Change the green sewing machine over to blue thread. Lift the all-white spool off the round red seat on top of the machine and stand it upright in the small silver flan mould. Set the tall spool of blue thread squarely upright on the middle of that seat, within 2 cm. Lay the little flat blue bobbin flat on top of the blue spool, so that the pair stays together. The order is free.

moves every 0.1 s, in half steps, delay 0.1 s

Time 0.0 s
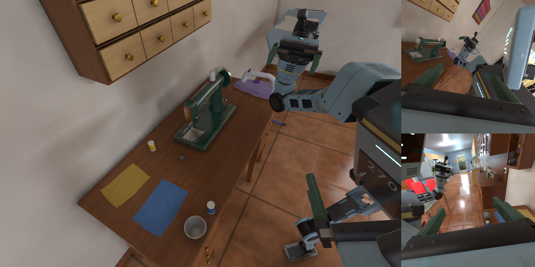C545 R561570388452512413412493547110e587641443 L550559290517513598590458490110e577617218

hold
R494504511501504497500
R484512529502508495491
R473520553503516492500
R461530576505524487485
R456534584506530484500
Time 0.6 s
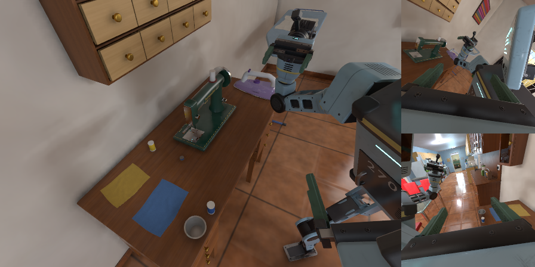C545 R557573396446516418416496555095e589642443 L550559290517513598590458490110e577617218

R456534584505532482494
R458532579507534482500e536494517
R461530576507534482495e552488525
R464530572507534482500e552484523
R466530572507534482494e549482522
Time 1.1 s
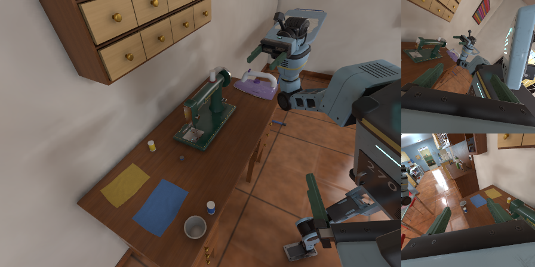C545 R545581418428530438436505577083e598642446 L550559290517513598590458490110e577617218

R465528570507534482500e542480521
R467530569507534482495e529482516
R468528566507534482500
R466528567507532482494
R467530569507532482500
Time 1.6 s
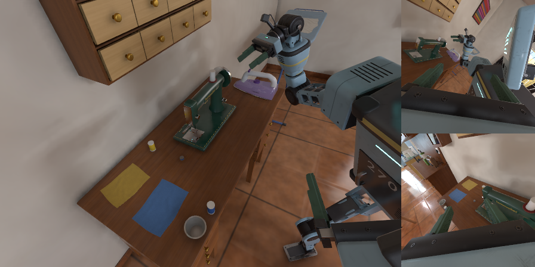C545 R536589436419547464464509593066e607637451 L550559290517513598590458490110e577617218

R467532569507534482494
R466532572508534483500
R464532572508534483500
R462534578507534482500
R461538580505532482500
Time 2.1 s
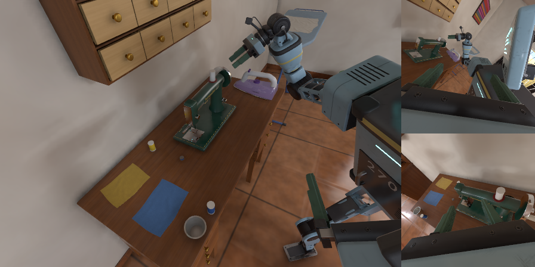C545 R526597456421561492495506600060e609632454 L550559290517513598590458490110e577617218

R458542584505532482500
R454544585506530484500
R459540572506524489500
R469534550504514494500
R481520528503506497500
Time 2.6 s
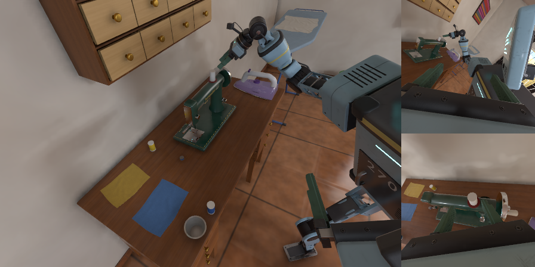C545 R515608477431572514521501598060e607624457 L550559290517513598590458490110e577617218

R491508510
hold
hold
hold
R486508504
R472520506
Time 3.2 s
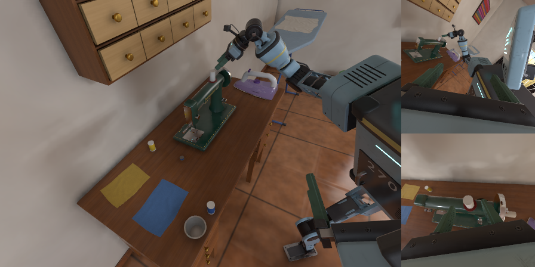C545 R513610479432572516522500597060e606623457 L550559290517513598590458490110e577617218

R466532506
R470540506
R480534504
R490524502
R496514500
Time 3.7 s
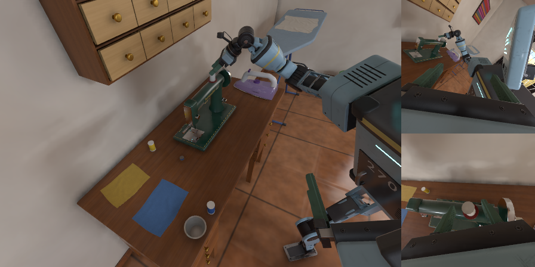C545 R506618481433572516522500597060e605623457 L550559290517513598590458490110e577617218

R498506501
hold
R500500500498500501465
hold
hold
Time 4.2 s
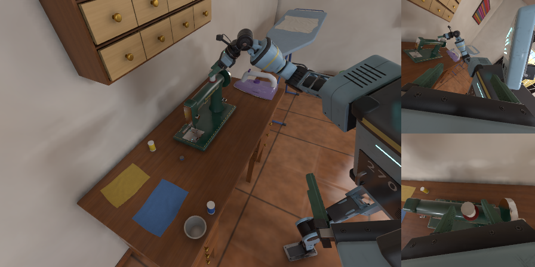C545 R505619481432572515522500597057e605624457 L550559290517513598590458490110e577617218

hold
hold
hold
R500500500502500499494
hold
R500500500500500500500
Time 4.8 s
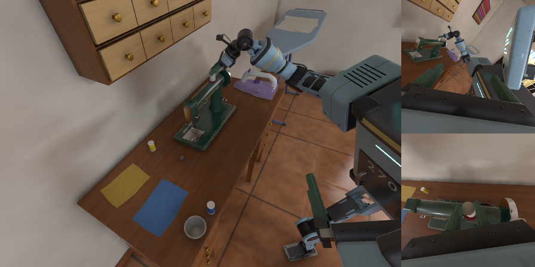C545 R505619481432572516522500597028e605624457 L550559290517513598590458490110e577617218

hold
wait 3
R499482498
R498466490
R495464459500494500500
R491470423500490500500
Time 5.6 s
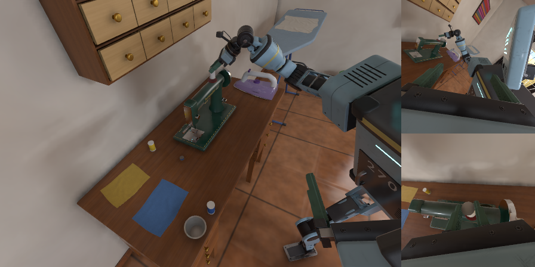C545 R505615479432572515522500598028e604622457 L550559290517513598590458490110e577617218

R488480401500486500500
R486486393500484500500
R486490388500482500500
R486492388498480501500
R486496388498480501500
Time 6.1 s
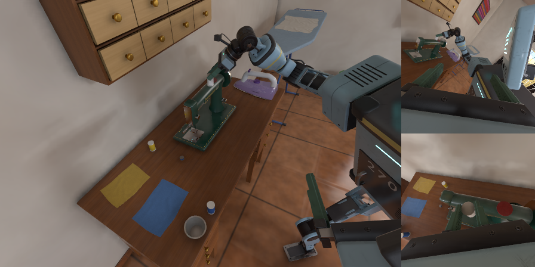C545 R502610451431572506508499600028e602619458 L550559290517513598590458490110e577617218

R488500387498478501500e487468506
R488504387500478500500
R486510388500478500500
R487516390498478501500
R488522392498476501500
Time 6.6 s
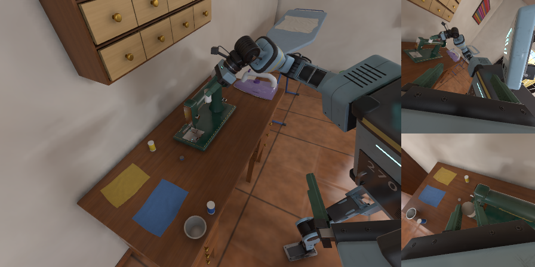C545 R498612421431572492489499599028e597610459 L550559290517513598590458490110e577617218

R488532396498476501500
R489540398498476501500
R489548400498476501500
R489554404500476500500
R490556406500478500500
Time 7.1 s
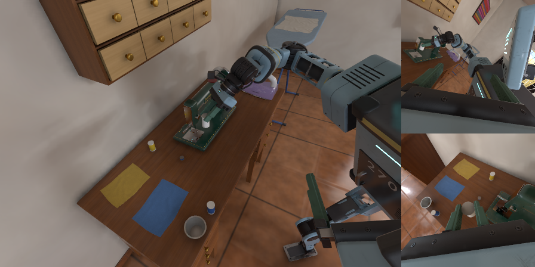C545 R495623393434572477467500595028e589596458 L550559290517513598590458490110e577617218

R490556406498478501500e439432465
R490554406498478501500e434444459
R490552406500478500500e424454446
R488548403501480502500e421460438
R489546400499480503500
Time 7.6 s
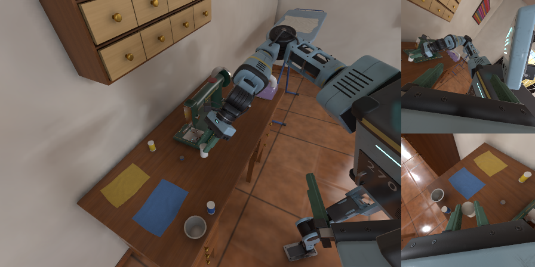C545 R493638367441572465449500586028e572578448 L550559290517513598590458490110e577617218

R489544400498480501500
R488542401500482500500
R485542400501482502500
R485542400499484503500
R486540402499486503500
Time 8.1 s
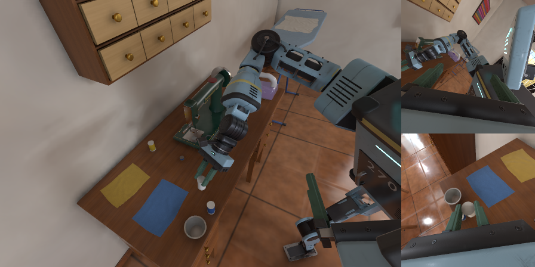C545 R490650339447572455435500576028e552575428 L550559290517513598590458490110e577617218

R484538409501488502500
R486534428500490500500
R487526451
R492514477
R497504493
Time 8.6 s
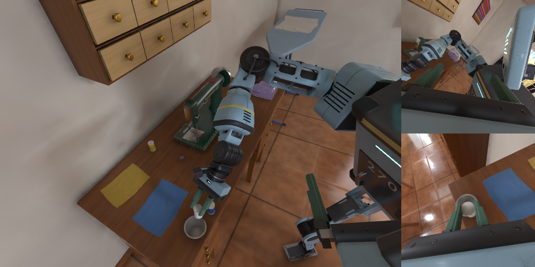C545 R487659319452572451429500570028e540580410 L550559290517513598590458490110e577617218

hold
hold
hold
R493508488
R487518475501500502500
R485532470
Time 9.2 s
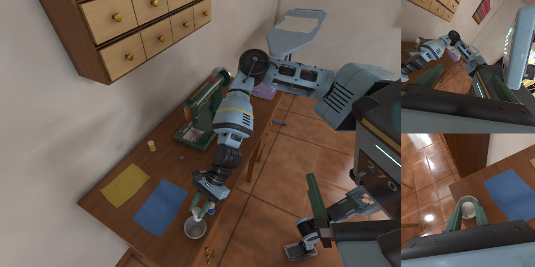C545 R486661317451572451429500570028e539582408 L550559290517513598590458490110e577617218

R486546473
R491552484
R498554494
R500542500
R501528502
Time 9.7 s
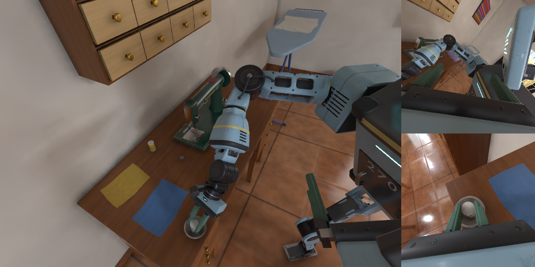C545 R484673312451572451429500570028e536592402 L550559290517513598590458490110e577617218

R501514502
R500506500500500500510
R500502500500500500507
hold
R500500500
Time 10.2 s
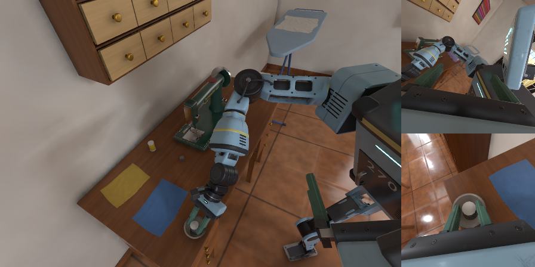C545 R484676313451572451429500570035e535595401 L550559290517513598590458490110e577617218

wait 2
R500484500
R500464500500500500503
R501446502
R508438508500502500512
R522428521500504500500
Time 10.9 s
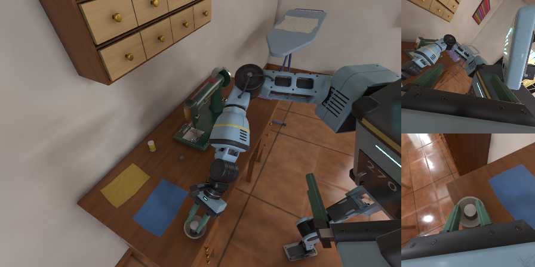C545 R484669313451572451429500570035e536590402 L550559290517513598590458490110e577617218

R538428538499506498521
R551454557499508498500
R560490568500508500504
R561520571500506500500
R556538565
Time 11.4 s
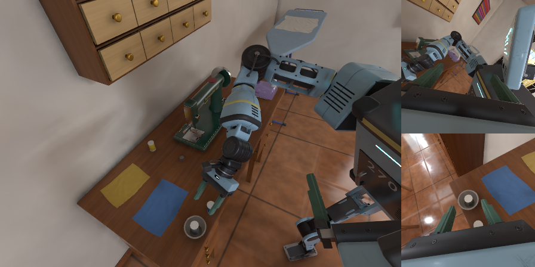C545 R495656325448572454433500574060e543582418 L550559290517513598590458490110e577617218

R540540548501502497500
R524532531502502499500
R511518515
hold
R500500500
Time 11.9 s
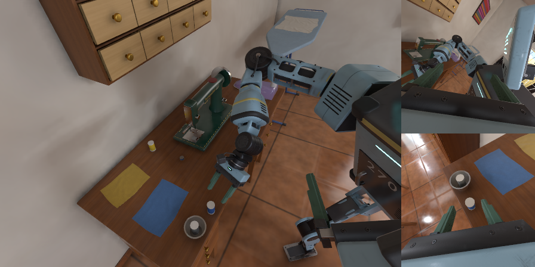C545 R504664337447572455435500576060e549589429 L550559290517513598590458490110e577617218

hold
hold
R491512495
R484524489
R480538485
R478546485
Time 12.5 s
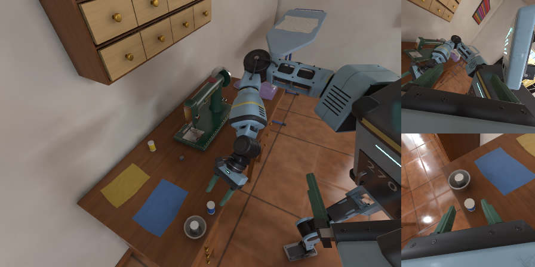C545 R502668335447572455435499576060e548591427 L550559290517513598590458490110e577617218

R482546488
R488540492498502501500
R491530495
R495520498500500500500
R499510498
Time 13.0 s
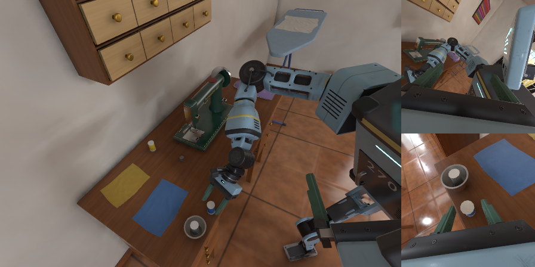C545 R498678332447572455436500576060e544598422 L550559290517513598590458490110e577617218

R499504498
hold
hold
R501500502500500500465
hold
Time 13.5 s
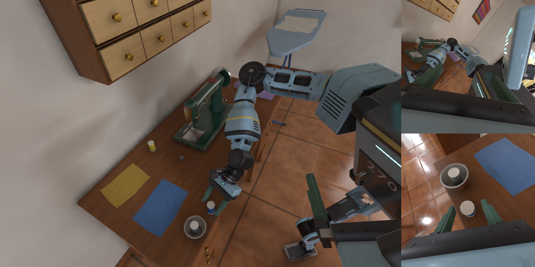C545 R498679332447572455435500576060e544599421 L550559290517513598590458490110e577617218

hold
hold
hold
hold
R500502500500500500494
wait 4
R500484500
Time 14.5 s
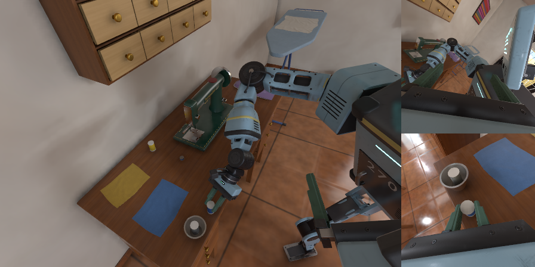C545 R498679332447572455435500576028e544599421 L550559290517513598590458490110e577617218

R501466506500502500500
R504450533500506500500
R509446561499508498500
R513446580499512498500
R517448589500514500500
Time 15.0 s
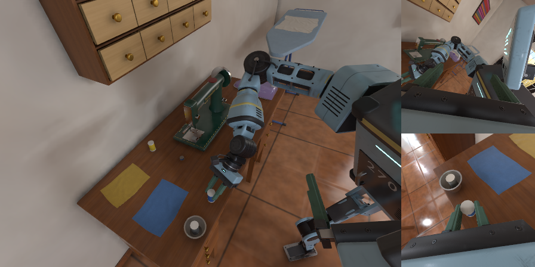C545 R499668341445572457439501579028e549593429 L550559290517513598590458490110e577617218

R516448591500516500500
R514448592500518500500
R515450594500520500500
R515452594500520500500
R515452594500522500500
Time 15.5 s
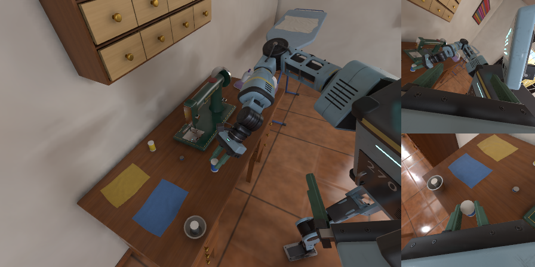C545 R503654367439572467453500588028e570590448 L550559290517513598590458490110e577617218

R515452594502522499500
R515452596502524499500
R513452597500526500500
R512454597500526500500
R511456602502526499500
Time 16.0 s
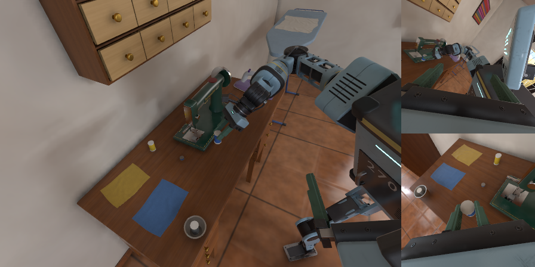C545 R507641393433572481473501596028e595602460 L550559290517513598590458490110e577617218

R512462604502528499500
R511464606502528499500
R512464608502528499500e545526498
R512466608502530499500
R511466606502530499500
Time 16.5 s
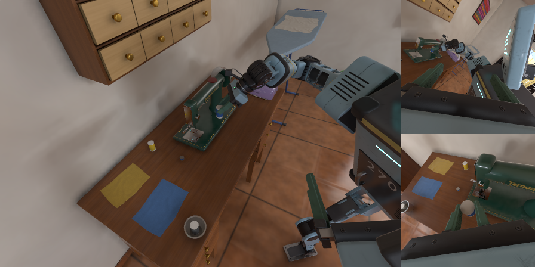C545 R511630421431572498498500600028e612613461 L550559290517513598590458490110e577617218

R511464606500528500500
R512466608502528499500
R512468608502526499500
R511468606502526499500
R510468604500524500500e503492501
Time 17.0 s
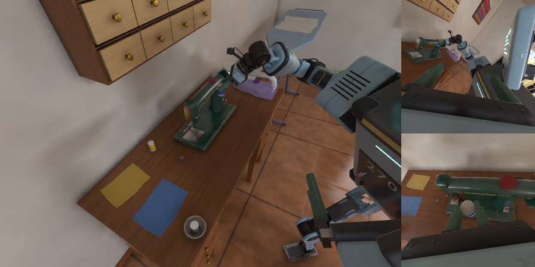C545 R514621450433572515523500597028e618618460 L550559290517513598590458490110e577617218

R510470603500522500500
R508474599502518499500
R504484579503514501500
R499494553
R499498527
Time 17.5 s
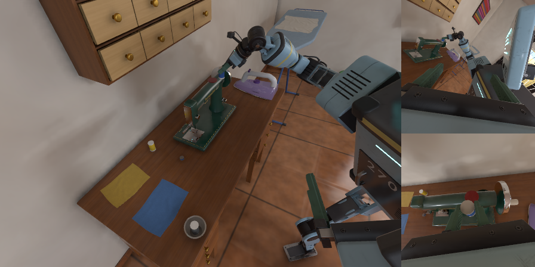C545 R516615474436572526538500592028e617617460 L550559290517513598590458490110e577617218

hold
hold
R500500500
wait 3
R488502503
R475504508
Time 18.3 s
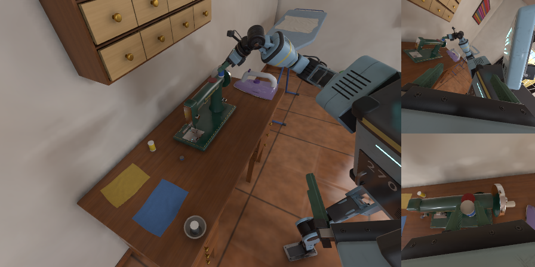C545 R516615477436572527539500592028e617617460 L550559290517513598590458490110e577617218

R464508513500502500500
R461512517
R464518513
R474524509
R487522506
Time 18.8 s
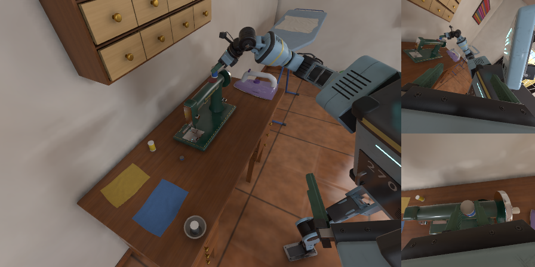C545 R507617480436572527539500592028e612613461 L550559290517513598590458490110e577617218

R496516502
R500510500
R500504500500500500512
hold
hold
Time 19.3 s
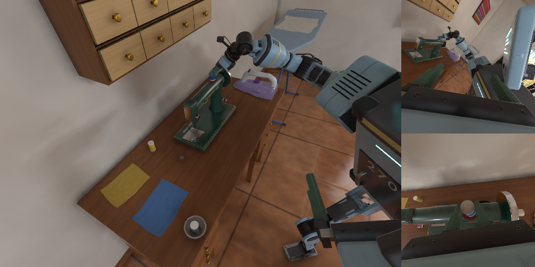C545 R505621480436572527539500592033e612613461 L550559290517513598590458490110e577617218

hold
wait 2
R500482500
R499464498
R498456486
R498460466
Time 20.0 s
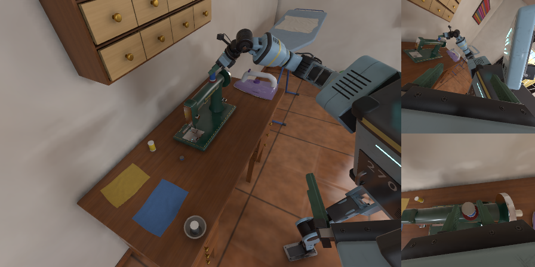C545 R505617480436572527539500592040e611612461 L550559290517513598590458490110e577617218

R496470434
R493484407500502500503
R491496395e486480502
R491502395501502502500
R489510394501502502500
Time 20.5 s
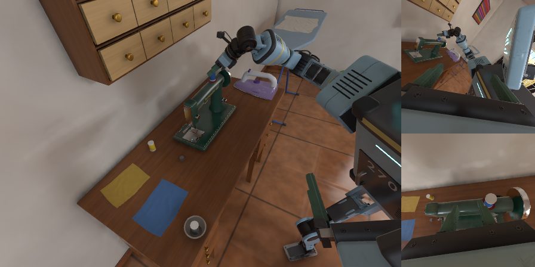C545 R504611461436572528540500592043e607608461 L550559290517513598590458490110e577617218

R487518394
R486526397500502500500
R486534402501502502503
R484548407501502502500
R479558416500502500500
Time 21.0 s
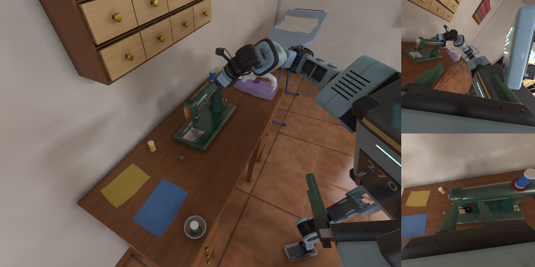C545 R501617433436570530542500591046e597601460 L550559290517513598590458490110e577617218

R476568423500502500500
R473576433501502502503
R470582441501502502500e430474469
R467584449501502502500e428484466
R465588454e426490460
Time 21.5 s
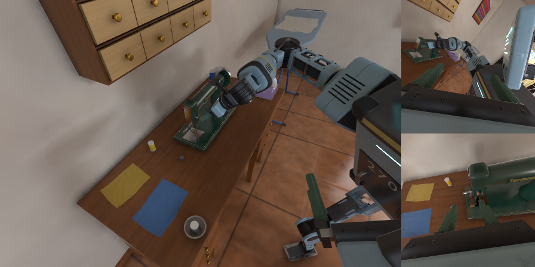C545 R493636413436569533545499590049e580591454 L550559290517513598590458490110e577617218

R461586456501502502500e425494452 Le503498501
R458586457e423500442
R452586455500502500500e421500434
R448580459e420494421
R447574464e426488414
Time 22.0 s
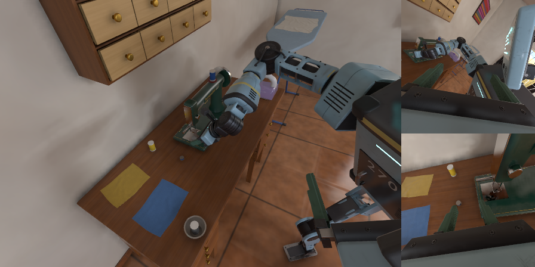C545 R482660400436569534546499589049e558589439 L550559290517513598590458490110e577617218

R457556477501500502500e446496430
R471538489e468506455
R486522497
hold
hold
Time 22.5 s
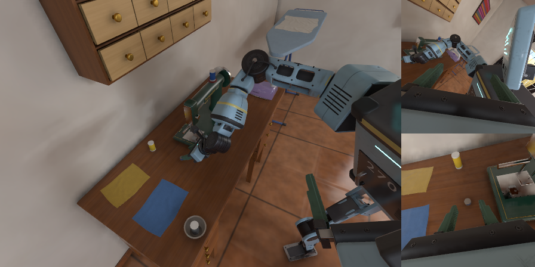C545 R472674394436568534547499589049e546589424 L550559290517513598590458490110e577617218

hold
R500500500
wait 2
R485512506
R472524512
R466534517
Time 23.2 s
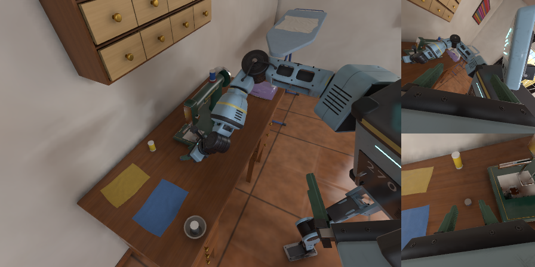C545 R471675394435568534546500589049e545590424 L550559290517513598590458490110e577617218

R468538516498500501500
R477532512
R485522506
R493512503
R496506502
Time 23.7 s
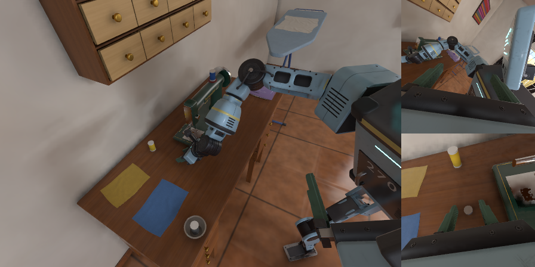C545 R464683398435569534547500588049e543595420 L550559290517513598590458490110e577617218

hold
hold
R500500500500500500467
hold
hold
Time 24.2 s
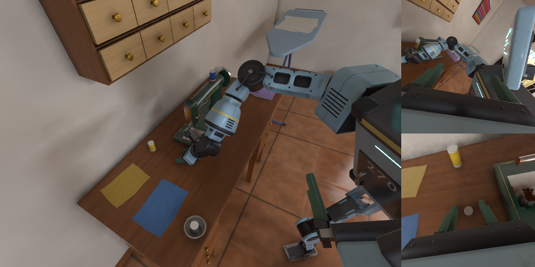C545 R464684398435568534547501588047e543596419 L550559290517513598590458490110e577617218

hold
hold
hold
R500500500500500500495
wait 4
R502482499
R507460501
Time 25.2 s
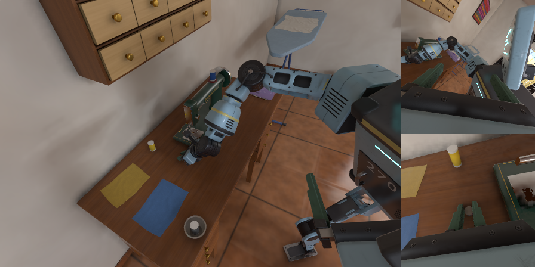C545 R464684398435569534547500589020e543596419 L550559290517513598590458490110e577617218

R526440510500502500500
R548430521
R562426528500502500500
R570426531
R573428532500504500500
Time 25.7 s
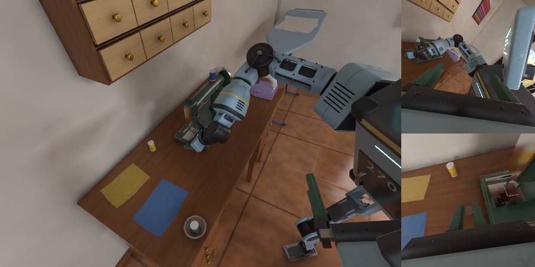C545 R475666403435568534548501588020e551586431 L550559290517513598590458490110e577617218

R574428535
R569428540499504498500
R566428546
R554432559502504499500
R544436572
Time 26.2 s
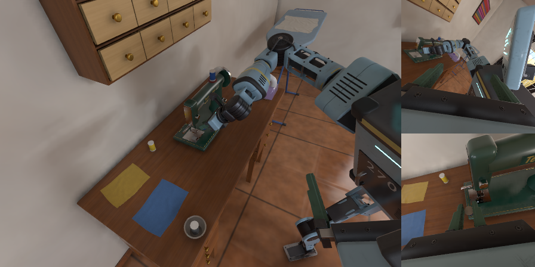C545 R493646415436568536550501587020e573586450 L550559290517513598590458490110e577617218

R537440580500502500500
R532440584500502500500e587584525
R529442588502504499500
R528442590502504499500
R526442589
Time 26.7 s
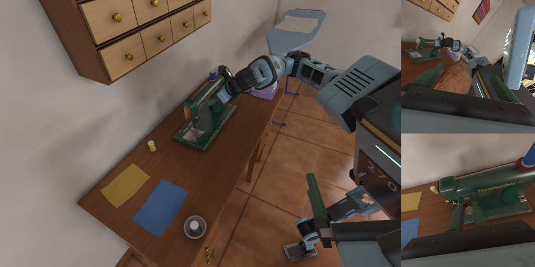C545 R503629437438568538552500585020e598606460 L550559290517513598590458490110e577617218

R526442591500504500500
R524444592
R524444592
R524448592503502501500
R520452587
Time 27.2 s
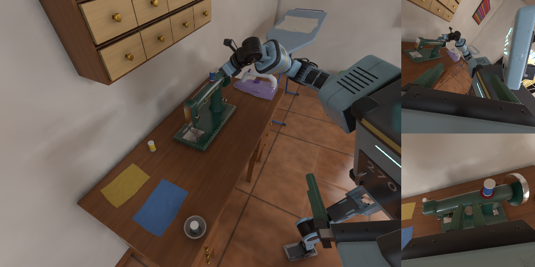C545 R510614462438568539553500584020e607617459 L550559290517513598590458490110e577617218

R513468571500502500500
R505482552
R501492528
hold
R500500500
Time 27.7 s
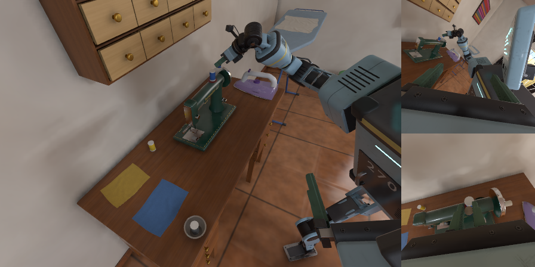C545 R513607476439568540554500584020e608618459 L550559290517513598590458490110e577617218

hold
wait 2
R487504510
R471508519
R465518524
R466528523
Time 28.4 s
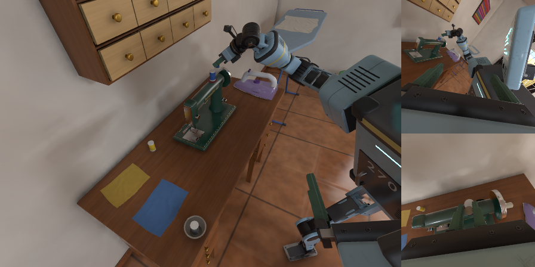C545 R510608478439568540554500584020e607617459 L550559290517513598590458490110e577617218

R479528516
R492522506
R500514500
R502506499502500499512
hold
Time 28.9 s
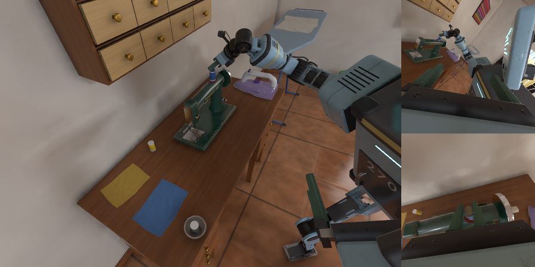C545 R505614482438568540554500584020e606616459 L550559290517513598590458490110e577617218

hold
hold
R500498500
hold
hold
hold
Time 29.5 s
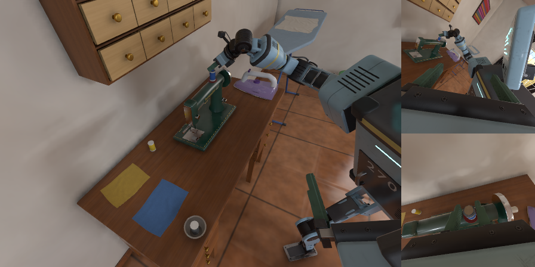C545 R505614482439568540554499584032e606616459 L550559290517513598590458490110e577617218

R500484500
R504468498500500500524
R519452488
R538444473500500500540
R558440462500500500536
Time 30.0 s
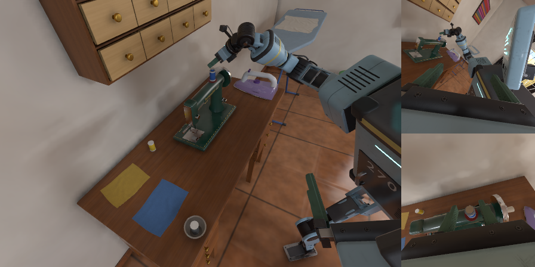C545 R508607480439568540554499584056e605615460 L550559290517513598590458490110e577617218

R572444454498500501540
R574452450500500500533e513506499
R569460453
R556472463499500498500
R539482474
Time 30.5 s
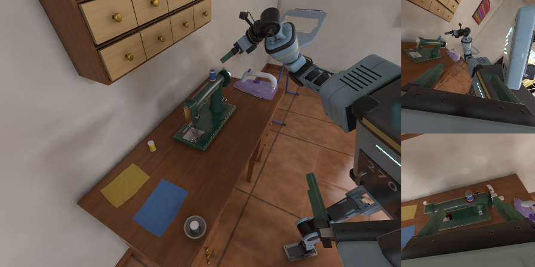C545 R526593468438567540554499584110e608617459 L550559290517513598590458490110e577617218

R519492488
hold
hold
R500500500
hold
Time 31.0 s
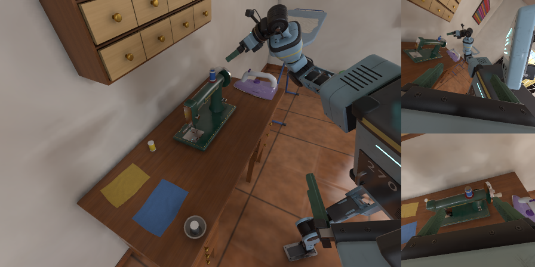C545 R530592465438568540554500584110e608617459 L550559290517513598590458490110e577617218

hold
hold
hold
hold
hold
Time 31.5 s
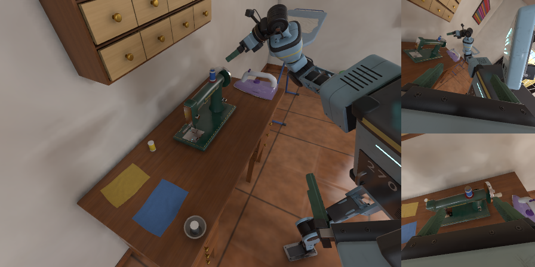C545 R530592465439568540554500584110e608617459 L550559290517513598590458490110e577617218

done
